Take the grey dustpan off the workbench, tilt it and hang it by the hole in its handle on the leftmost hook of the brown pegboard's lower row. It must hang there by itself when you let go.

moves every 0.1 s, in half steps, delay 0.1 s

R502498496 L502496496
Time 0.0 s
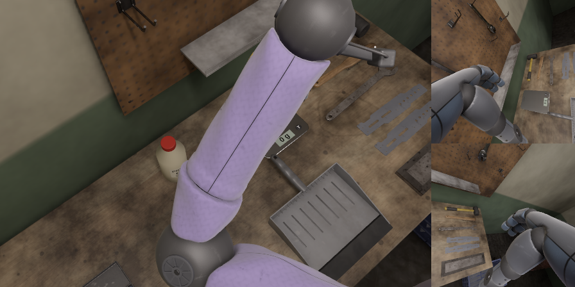C561 R631604349500600499511501599082t517489604i526592607m507592607e699579302 L527617346500600499489499401082t517511604i526408607m507408607e490623280

E498490
E494467
L503498498 E489440
E486426
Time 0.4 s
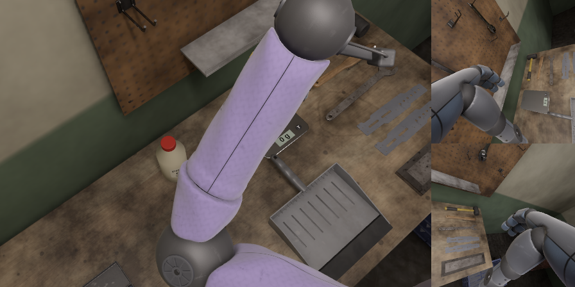C561 R631604349500600499511501599082t517489604i526592607m507592607e699579302 L527617346500600499489499401082t517511604i526408607m507408607e490623280

E487435
hold
hold
hold
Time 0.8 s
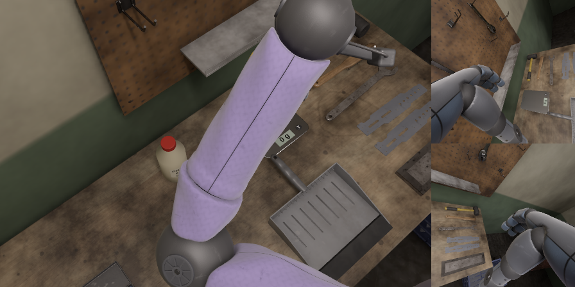C561 R631604349500600499511501599082t517489604i526592607m507592607e699579302 L527617346500600499489499401082t517511604i526408607m507408607e490623280

hold
hold
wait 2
L503510497499494496500t500491501i500509500m500509500
L503526497495486491500t500489501i500512500m500512500
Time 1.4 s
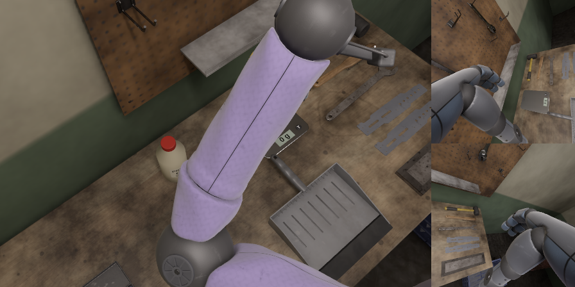C561 R631604349500600499511501599082t517489604i526592607m507592607e699579302 L527617346501600499490499401082t517511604i526408607m507408607e490624279

L502542499491480486500t500487501i500512500m500512500
L501556502490474482500t500495500i500506500m500506500
L503574503488466476500t500492501i500505500
L503586503487460472500t500496500i500504500m500504500
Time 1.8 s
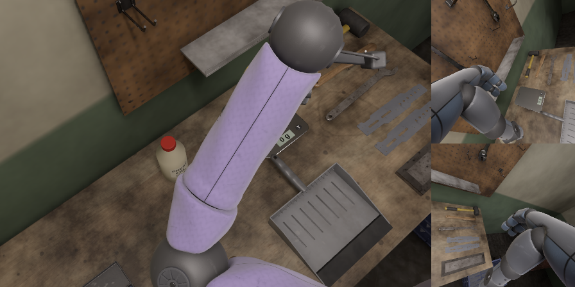C561 R631604349500600499511501599082t517489604i526592607m507592607e699579302 L528629347513599493507492401061t517498606i526421607m507421607e487625273

L503592503486458470500t500491500i500506500m500503500
L503592503486458470500t501482499i500513499m500507500e493502472
L501592502486458470500t500497500i500504500m500502500e496516477
L501594502486456470500t500506500i500499500e503532487
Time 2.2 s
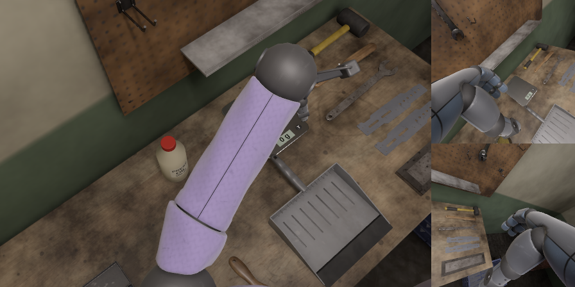C561 R631604349500600499511501599082t517489604i526592607m507592607e699579302 L528647348535593490531479407046t517488606i526426607m507426607e485624266

L501594502484458472500
L503594500484458472500m500498500
L503592500486458470500
L503594500486456470500
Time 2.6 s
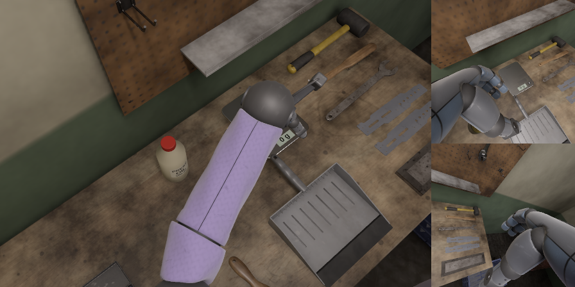C561 R631604349500600499511501599082t517489604i526592607m507592607e699579302 L529670349560580496554456428052t517494606i526426607m507426607e487637263

L503594500484456472500
L504594499484458472500
L504594499486458470500
L504594499486458470500
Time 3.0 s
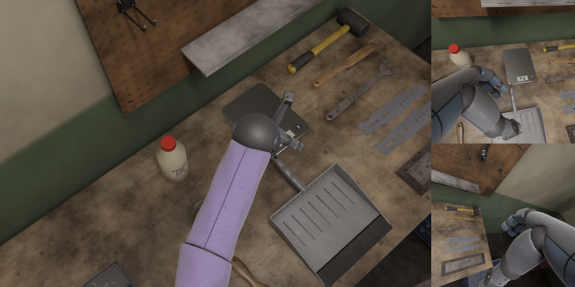C561 R631604349500600499511501599082t517489604i526592607m507592607e699579302 L530688350574567508561438451052t517494606i526426607m507426607e490647261

L504594499484458472500
L506592501484456472500
L506594501486456470500
L507596502486458470500
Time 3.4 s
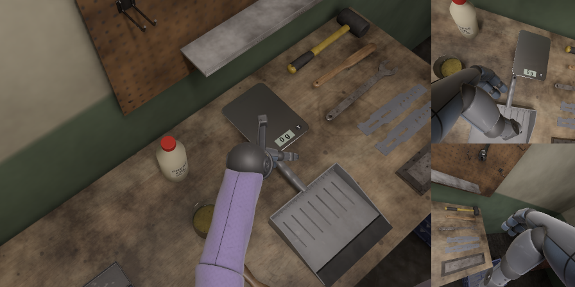C561 R631604349500600499511501599082t517489604i526592607m507592607e699579302 L531712351582549530555418483052t517494606i526426607m507426607e501664258

L510598502484458472500
L513596503485458473500
L514586504489464478500
L514570504490472482500
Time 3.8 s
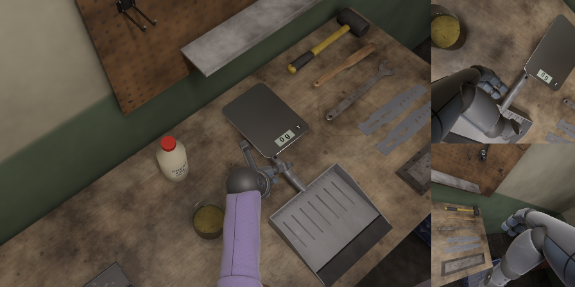C561 R631604349500600499511501599082t517489604i526592607m507592607e699579302 L532731353579537549539408506052t517494606i526426607m507426607e510673259

L511552504493480488500
L508536501495486491500
L504518499
hold
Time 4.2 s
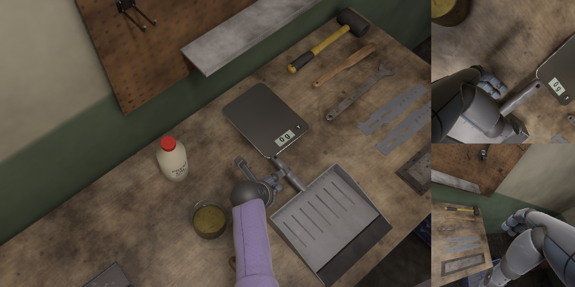C561 R631604349500600499511501599082t517489604i526592607m507592607e699579302 L534745354574531560526405517052t517494606i526426607m507426607e518679263

hold
L503496497
hold
hold
L503494497
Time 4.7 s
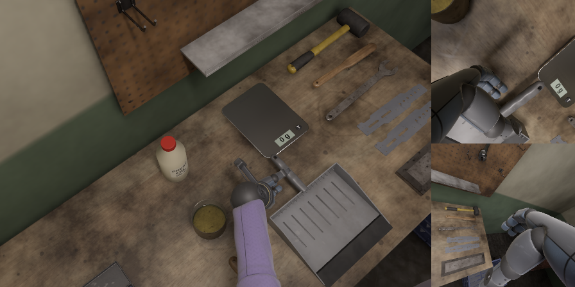C561 R631604349500600499511501599082t517489604i526592607m507592607e699579302 L534745355574531560526405517052t517494606i526426607m507426607e518679263

L503492495
L502494496
hold
hold
hold
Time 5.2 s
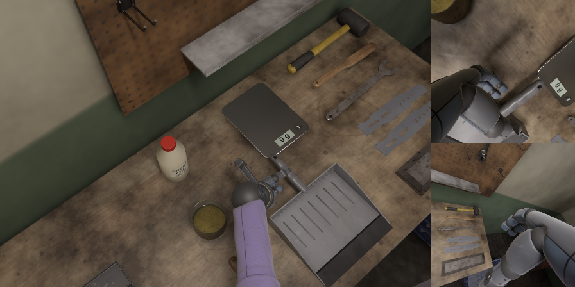C561 R631604349500600499511501599082t517489604i526592607m507592607e699579302 L534745354574531560526405517052t517494606i526426607m507426607e518679262

L506506498500498500500
L510516500
L515526503500498500500
L518532506501498502500
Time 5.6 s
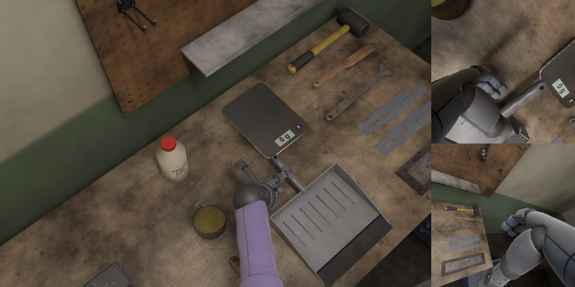C561 R631604349500600499511501599082t517489604i526592607m507592607e699579302 L536748355573531561526405517052t517494606i526426607m507426607e521680264

L525530511501498502500
L528522515500498500500
L528512518500498500500
L524502516
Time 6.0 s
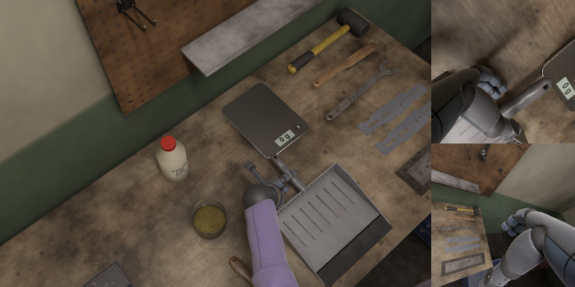C561 R631604349500600499511501599082t517489604i526592607m507592607e699579302 L541754358572531562526405518052t517494606i526426607m507426607e526682268

L519498513
L515496508
hold
hold
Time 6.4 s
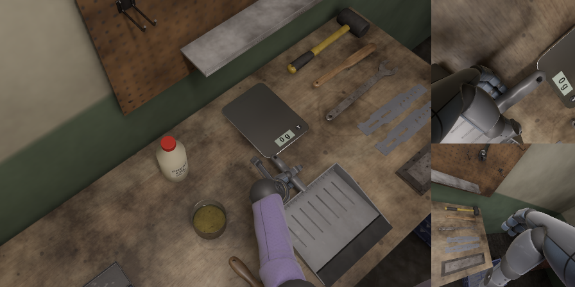C561 R631604349500600499511501599082t517489604i526592607m507592607e699579302 L544754361572531562526405517052t517494606i526426607m507426607e529682271

hold
Lt500496500i500505500m500505500
hold
L502498499t500496500i500505500m500505500
Lt500496500i500505500m500505500
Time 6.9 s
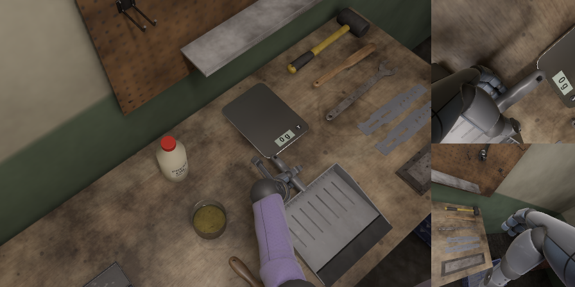C561 R631604349500600499511501599082t517489604i526592607m507592607e699579302 L544754361572531562526405517046t517491606i526430607m507430607e529682271

Li500505500m500505500
Lt500496500i500505500m500505500
Lt500496500i500505500m500505500
Lt500496500i500505500m500505500
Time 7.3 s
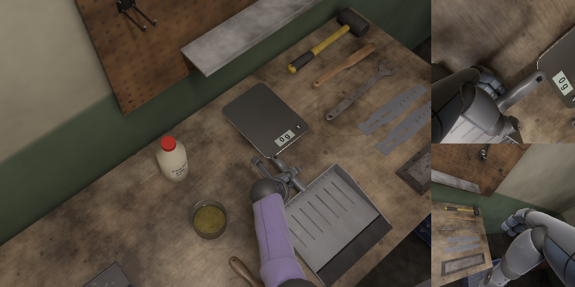C561 R631604349500600499511501599082t517489604i526592607m507592607e699579302 L544755361572531562526405517035t517487606i526436607m507436607e529682272

Lt500496500i500505500m500505500
Lt500495500i500506500m500501500
Lt499495500i500506500
Lt499495500i500506500
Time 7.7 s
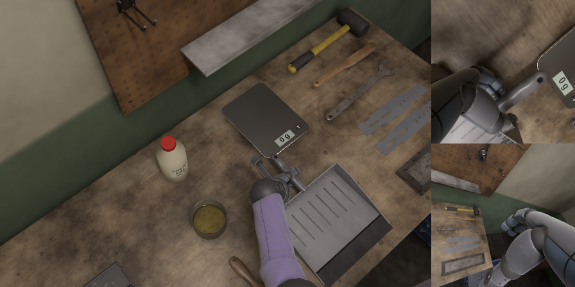C561 R631604349500600499511501599082t517489604i526592607m507592607e699579302 L544755361572531562526405517026t517482606i526440607m507440607e529682272

Lt500494500
Lt500494499i500506499
Lt500495499i500507499
Lt500499499i500502499m500500499
Lt501490497i500509497m500506498
Lt502479493i500516494m500510497
Lt503472489i500521491m500512496
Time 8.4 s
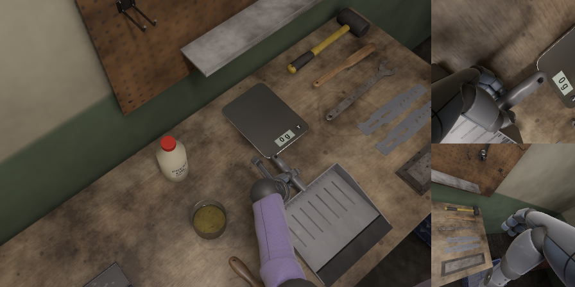C561 R631604349500600499511501599082t517489604i526592607m507592607e699579302 L544755361572531562526405517019t517476605i526441607m507441607e529682272

hold
L500490497502500499500
L500482497506500495500
L500470497512500493500
L500458500515500490500
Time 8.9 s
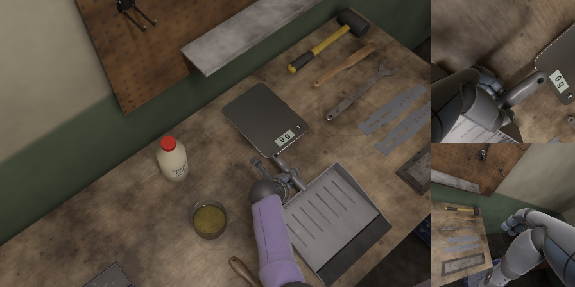C561 R631604349500600499511501599082t517489604i526592607m507592607e699579302 L544752361573527563524404514017t516475605i526442607m507442607e528683270

L498440501520500493500
L497416503528502500500e471496459
L494402502529502507500e463490455
L493398504526502512500e464486463
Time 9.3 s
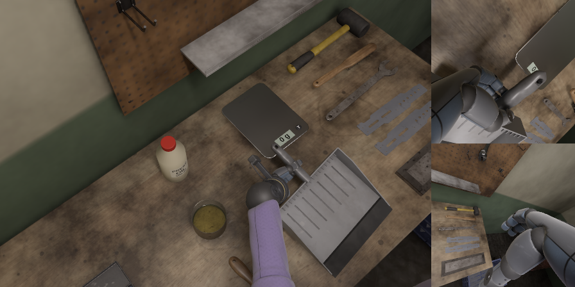C561 R631604349500600499511501599082t517489604i526592607m507592607e699578302 L543737362574514566522403496017t515475605i526442606m507442606e524683262

L484400500523502515500
L473400499516502513500
L463402497510502509500
L456408495505502506500
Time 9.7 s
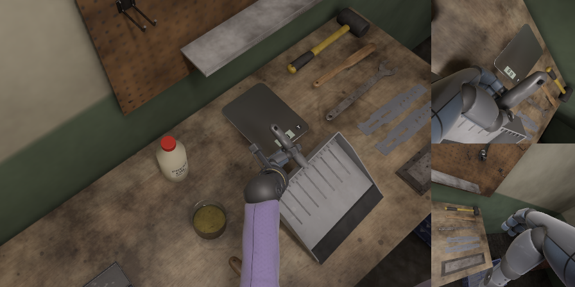C561 R631604349500600499511501599082t517489604i526592607m507592607e699579302 L538716363573512567533407481017t515475605i526442606m507442606e515679254

L451410491503502503500t506474489
L448410491500504503500
L447410492500504503500
L447410492500504503500
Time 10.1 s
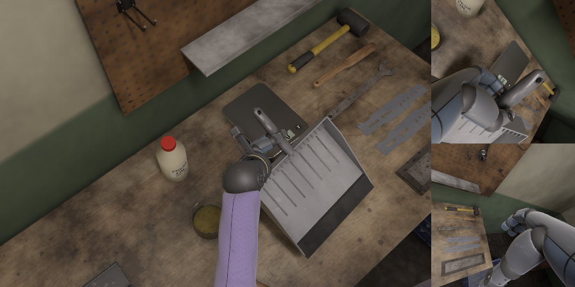C561 R631604349500600499511501599082t517489604i526592607m507592607e699579302 L525695361574514565537410478017t516475605i526442606m507442606e503668251

L447412489500502503500
L447412489500502503500
L445412491500504503500
L445412491500504503500
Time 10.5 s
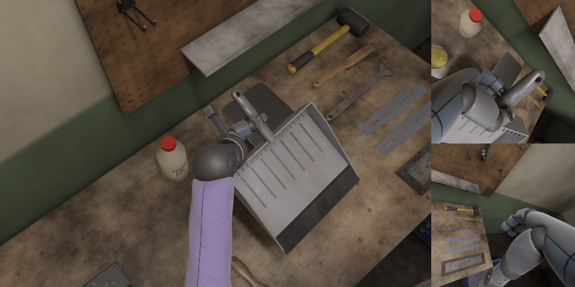C561 R631604349500600499511501599082t517489604i526592607m507592607e699579302 L514678360575516564539411477017t516475605i526442606m507442606e497661251

L447412492500502503500
L448412491500502503500
L447412489500504503500
L447412489
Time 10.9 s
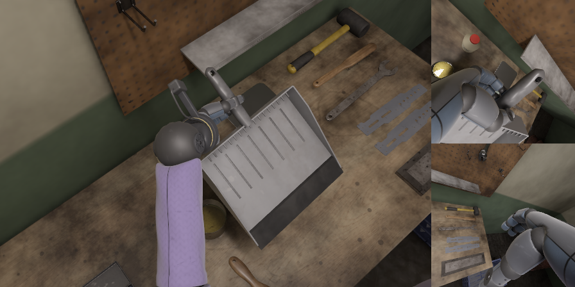C561 R631604349500600499511501599082t517489604i526592607m507592607e699579302 L500658358576518562541412476017t516475605i526442606m507442606e490649253

L445410491497502503500
L448412491498502504500
L453418490500502503500
L460430492500502503500
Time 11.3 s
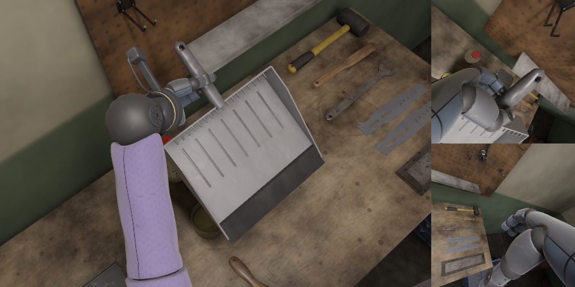C561 R631604349500600499511501599082t517489604i526592607m507592607e699579302 L490641357577520561543413475017t516475605i526442606m507442606e487641256

L468444493t506474490
L478458492498502501500
L488472495
L496486495
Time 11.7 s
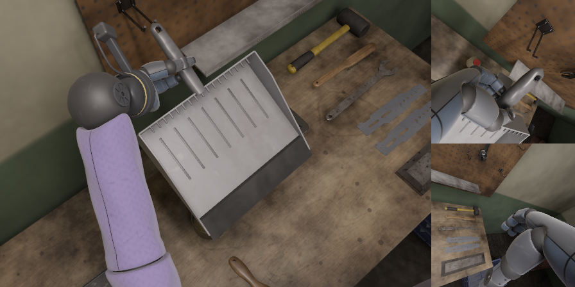C561 R631604349500600499511501599082t517489604i526592607m507592607e699579302 L483631356578522559544414475016t517475605i526442606m507442606e485633259

hold
L505496496499500498500
L505496496
hold
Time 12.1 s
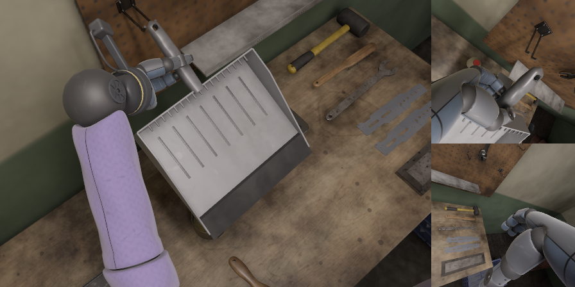C561 R631604349500600499511501599082t517489604i526592607m507592607e699579302 L482630356578522559543413475016t517475605i526442606m507442606e485631259

hold
hold
L505498493
hold
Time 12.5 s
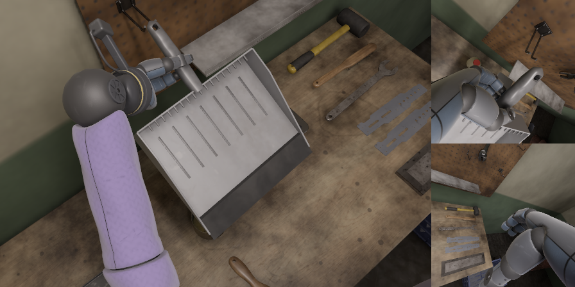C561 R631604349500600499511501599082t517489604i526592607m507592607e699579302 L482631356578522559543413475016t517475605i526442606m507442606e485632259

L503496495
hold
hold
L500498503
L495502509499502498500
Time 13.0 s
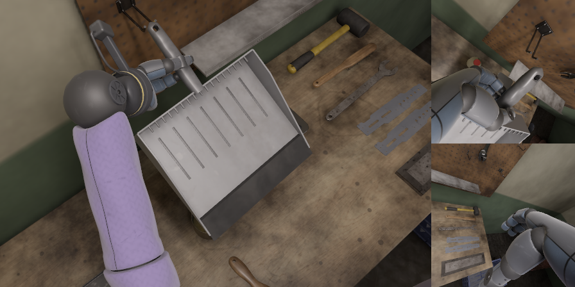C561 R631604349500600499511501599082t517489604i526592607m507592607e699579302 L482631357578522559543413475016t517475605i526442606m507442606e485631259

L491506518498504501500e495458509
L488508523498506501500e495438512
L487508521498504501500e496428511
L486508517498504501500e497406513
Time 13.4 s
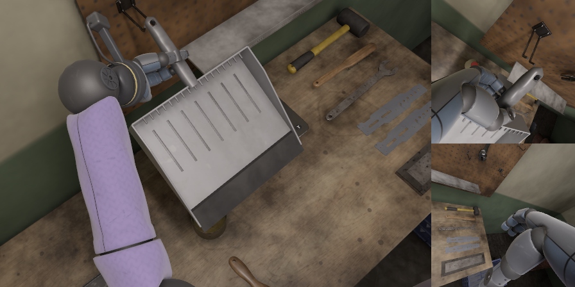C561 R631604349500600499511501599082t517489604i526592607m507592607e699578302 L479633362580523556543414474016t517475605i526442606m507442606e484620262

R505498496 L487510513e505404522
L492508515498502501500e513422528
L495504512e513452528
L501508504t504475490i500520491e508480519
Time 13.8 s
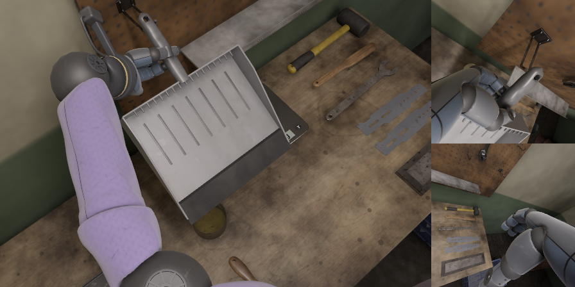C561 R631604349500600499511501599082t517489604i526592607m507592607e699578302 L476636366580524555544414473016t517475605i526442606m507442606e485606265

L503504497
L502498493500500500500
hold
hold
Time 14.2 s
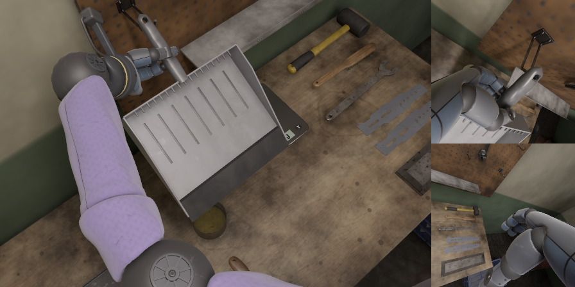C561 R631604349500600499511501599082t517489604i526592607m507592607e699579302 L476637367580524555544414473016t517475605i526443606m507442606e486604267

L506496495
hold
hold
L503498495
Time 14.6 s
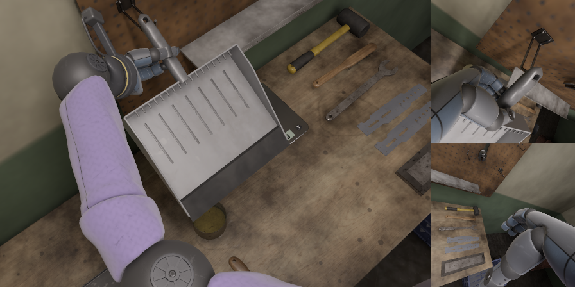C561 R631604349500600499511501599082t517489604i526592607m507592607e699579302 L476638367580524555544414473016t517475605i526443606m507442606e486604267

L503504495
L503506495
L502504496
L502504496
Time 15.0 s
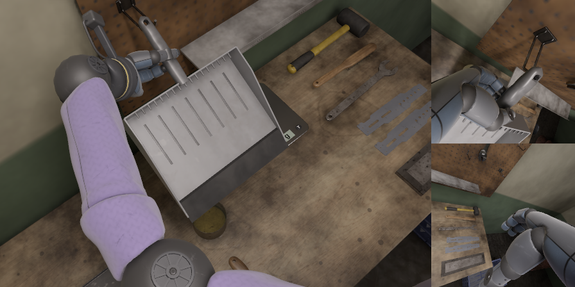C561 R631604349500600499511501599082t517489604i526592607m507592607e699579302 L476639367580524555544414473016t517475605i526443606m507442606e486605268

L503504497
L503502497
L502502496
L502504496
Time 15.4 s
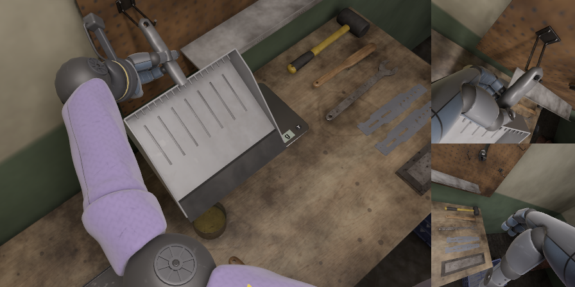C561 R631604349500600499511501599082t517489604i526592607m507592607e699579302 L475641368580524555544414473016t517475605i526443606m507442606e486604269

L500504497
L502504499
L503504497
hold
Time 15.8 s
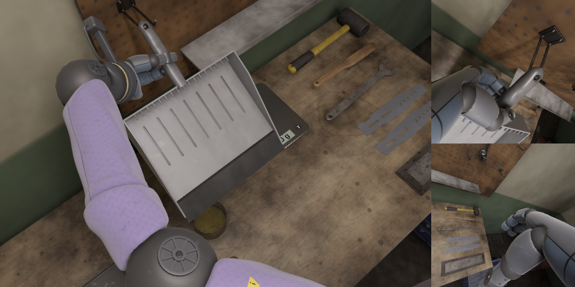C561 R631604349500600499511501599082t517489604i526592607m507592607e699579302 L475644369580524555544414473016t517475605i526443606m507442606e487604270

Le499506506
hold
hold
hold
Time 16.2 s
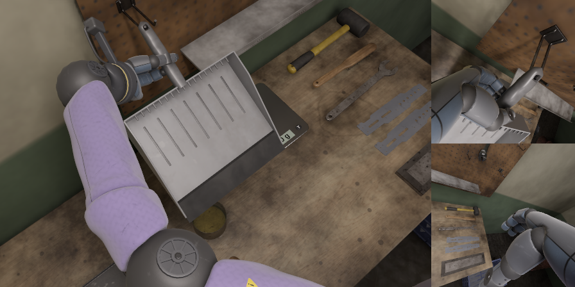C561 R631604349500600499511501599082t517489604i526592607m507592607e699579302 L475644369580524555544414473016t517475605i526443606m507442606e486605270

hold
Lt503475490i500520490
L505494493
hold
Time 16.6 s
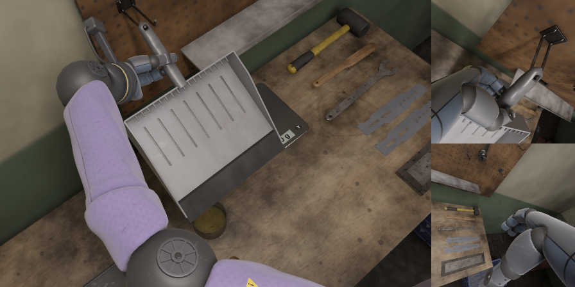C561 R631604349500600499511501599082t517489604i526592607m507592607e699579302 L475644369580524555544414473016t517475605i526443606m507443606e486606270

L505494493
hold
hold
L502498496503502503500
L500502497506504508500
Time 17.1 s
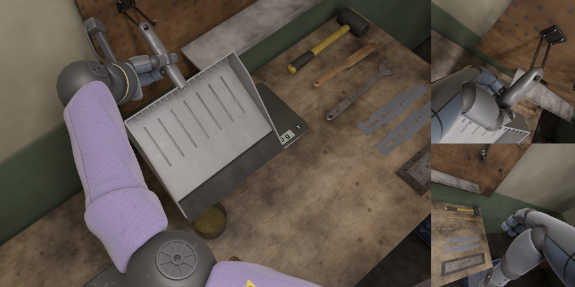C561 R631604349500600499511501599082t517489604i526592607m507592607e699579302 L475643368580524555544414473016t517475605i526443606m507443606e486606270

L496506498512504511500
L494508499516504516500
L494508499515504518500
L496506501515506518500
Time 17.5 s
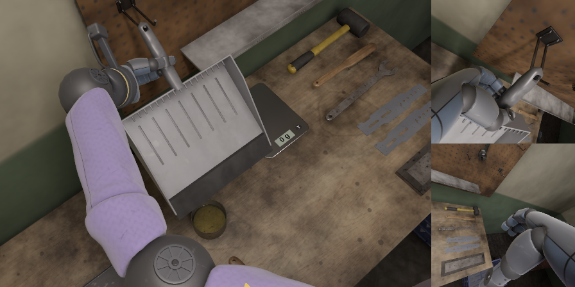C561 R631604349500600499511501599082t517489604i526592607m507592607e699579302 L473646369580526555550421464016t517475605i526443606m507443606e486608269

L494506502515506518500
L494508502515504518500
L496506501514504520500
L494504499514504520500
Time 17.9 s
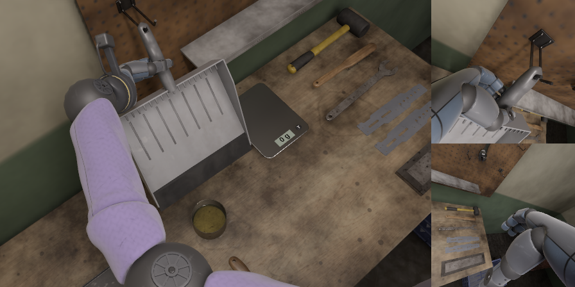C561 R631604349500600499511501599082t517489604i526592607m507592607e699579302 L471649371577531555560437452016t517475605i526443606m507443606e485611267

L493504501515504518500
L494506502515502518500i500520490m500509497
L494504505517502517500
L494502505517502517500
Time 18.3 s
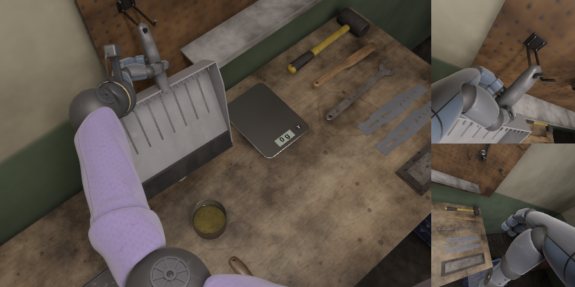C561 R631604349500600499511501599082t517489604i526592607m507592607e699579302 L468651373574535558567452443016t518475605i526443606m507443606e485612267

L494502505516500516500
L495502507516500513500
L497500505513500513500
L497498503509500508500
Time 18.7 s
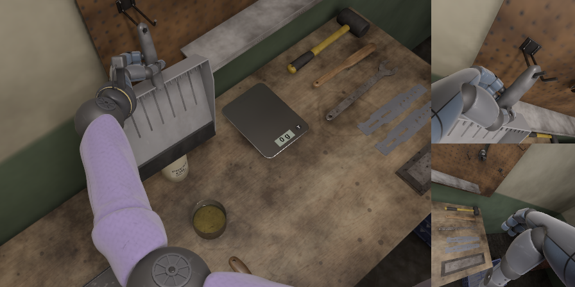C561 R631604349500600499511501599082t517489604i526592607m507592607e699579302 L466652376570536562571468438016t518475605i526443606m507443606e485613268

hold
hold
hold
L505496496501500502500t500485495i500511495m500505499
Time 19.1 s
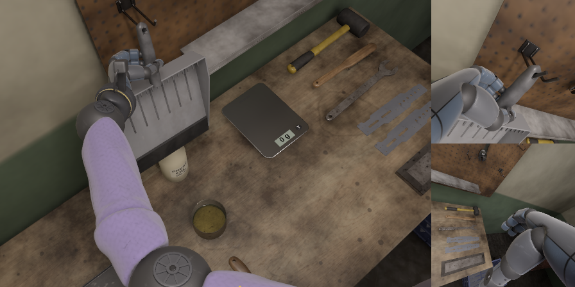C561 R631604349500600499511501599082t517489604i526592607m507592607e699579302 L466653376569536563572471437016t518475605i526443606m507443606e485615268

Lt500499500i500501500m500501500
Lt500502500i500498500m500498500
Lt500503500i500496500m500496500
Lt500510500i500491500m500491500
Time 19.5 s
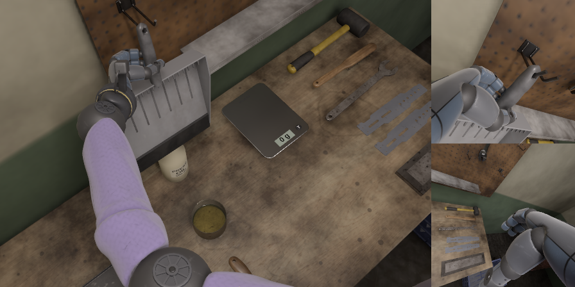C561 R631604349500600499511501599082t517489604i526592607m507592607e699579302 L466653376569536563572472437020t518477606i526441606m507441606e485615268

L503494495t499514500i500489500m500487500
Lt499511500i500492500m500486500
Lt499505500m500489499
Lm500492499
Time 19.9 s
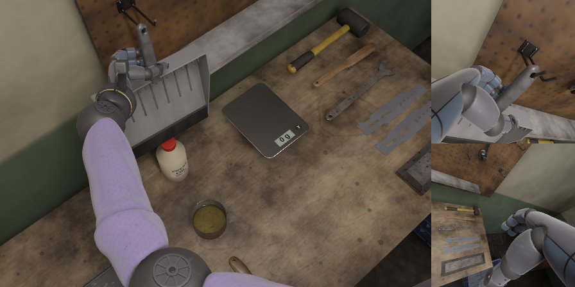C561 R631604349500600499511501599082t517489604i526592607m507592607e699579302 L466653376569536563572472437043t517488606i526430606m507430606e485615268

hold
L499494493m500499500
L491494486m500502500
L482492476
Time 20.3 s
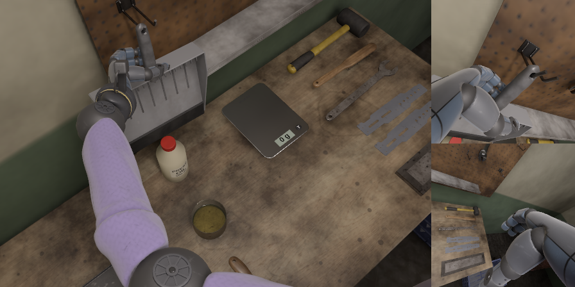C561 R631604349500600499511501599082t517489604i526592607m507592607e699579302 L465653376569536563572472437047t517490606i526427606m507426606e485615268

L472488466
L472486453m500501500
L485484442m500502500
L499482433m500501500e494550427
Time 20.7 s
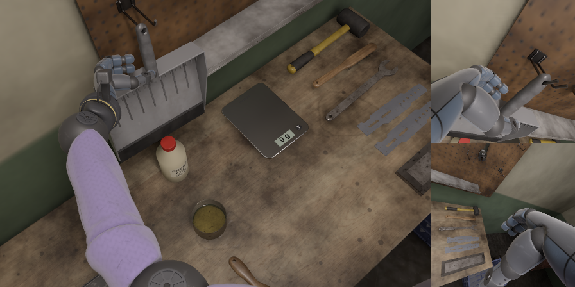C561 R631604349500600499511501599082t517489604i526592607m507592607e699579302 L459651369569536563572472437045t517490606i526429606m507429606e484617263

L514482429e497562422
L524484426e506566417
L522484432e509552435
L519484445e510538453
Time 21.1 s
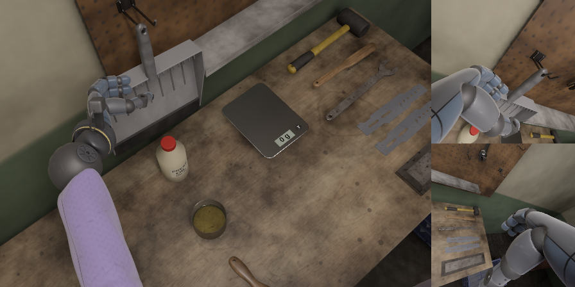C561 R631604349500600499511501599082t517489604i526592607m507592607e699579302 L461648353569536563572472437044t517490606i526430606m507430606e484631243

L515490459e509526467
L510492471e507520481
L506494482
hold
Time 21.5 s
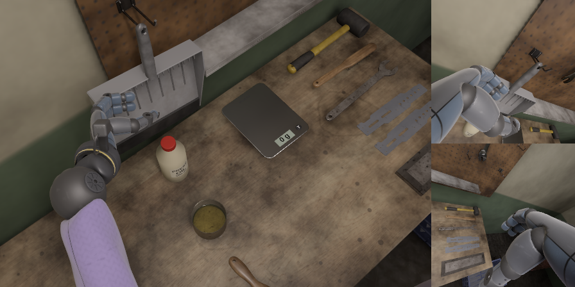C561 R631604349500600499511501599082t517489604i526592607m507592607e699579302 L464646346569536563572472437044t517490606i526430606m507430606e486636237

hold
hold
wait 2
L503496500
hold
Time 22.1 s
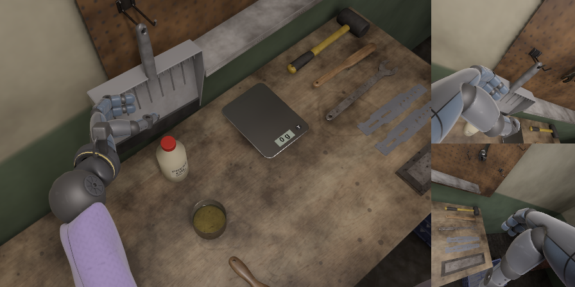C561 R631604349500600499511501599082t517489604i526592607m507592607e699579302 L464646345569536563572472437044t517490606i526430606m507430606e486636237

hold
hold
hold
hold
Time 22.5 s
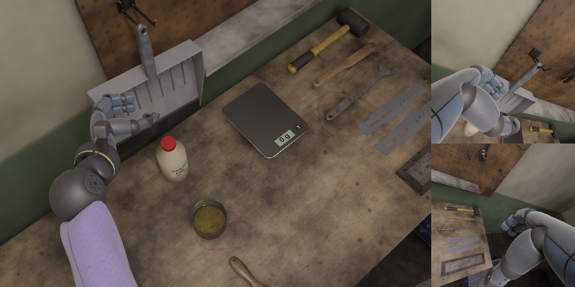C561 R631604349500600499511501599082t517489604i526592607m507592607e699579302 L464646346569536563572472437044t517490606i526430606m507430606e486636237

hold
hold
hold
hold
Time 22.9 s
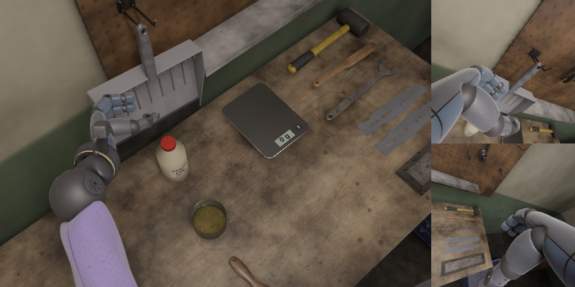C561 R631604349500600499511501599082t517489604i526592607m507592607e699579302 L464646345569536563572472437044t517490606i526430606m507430606e486636237

done
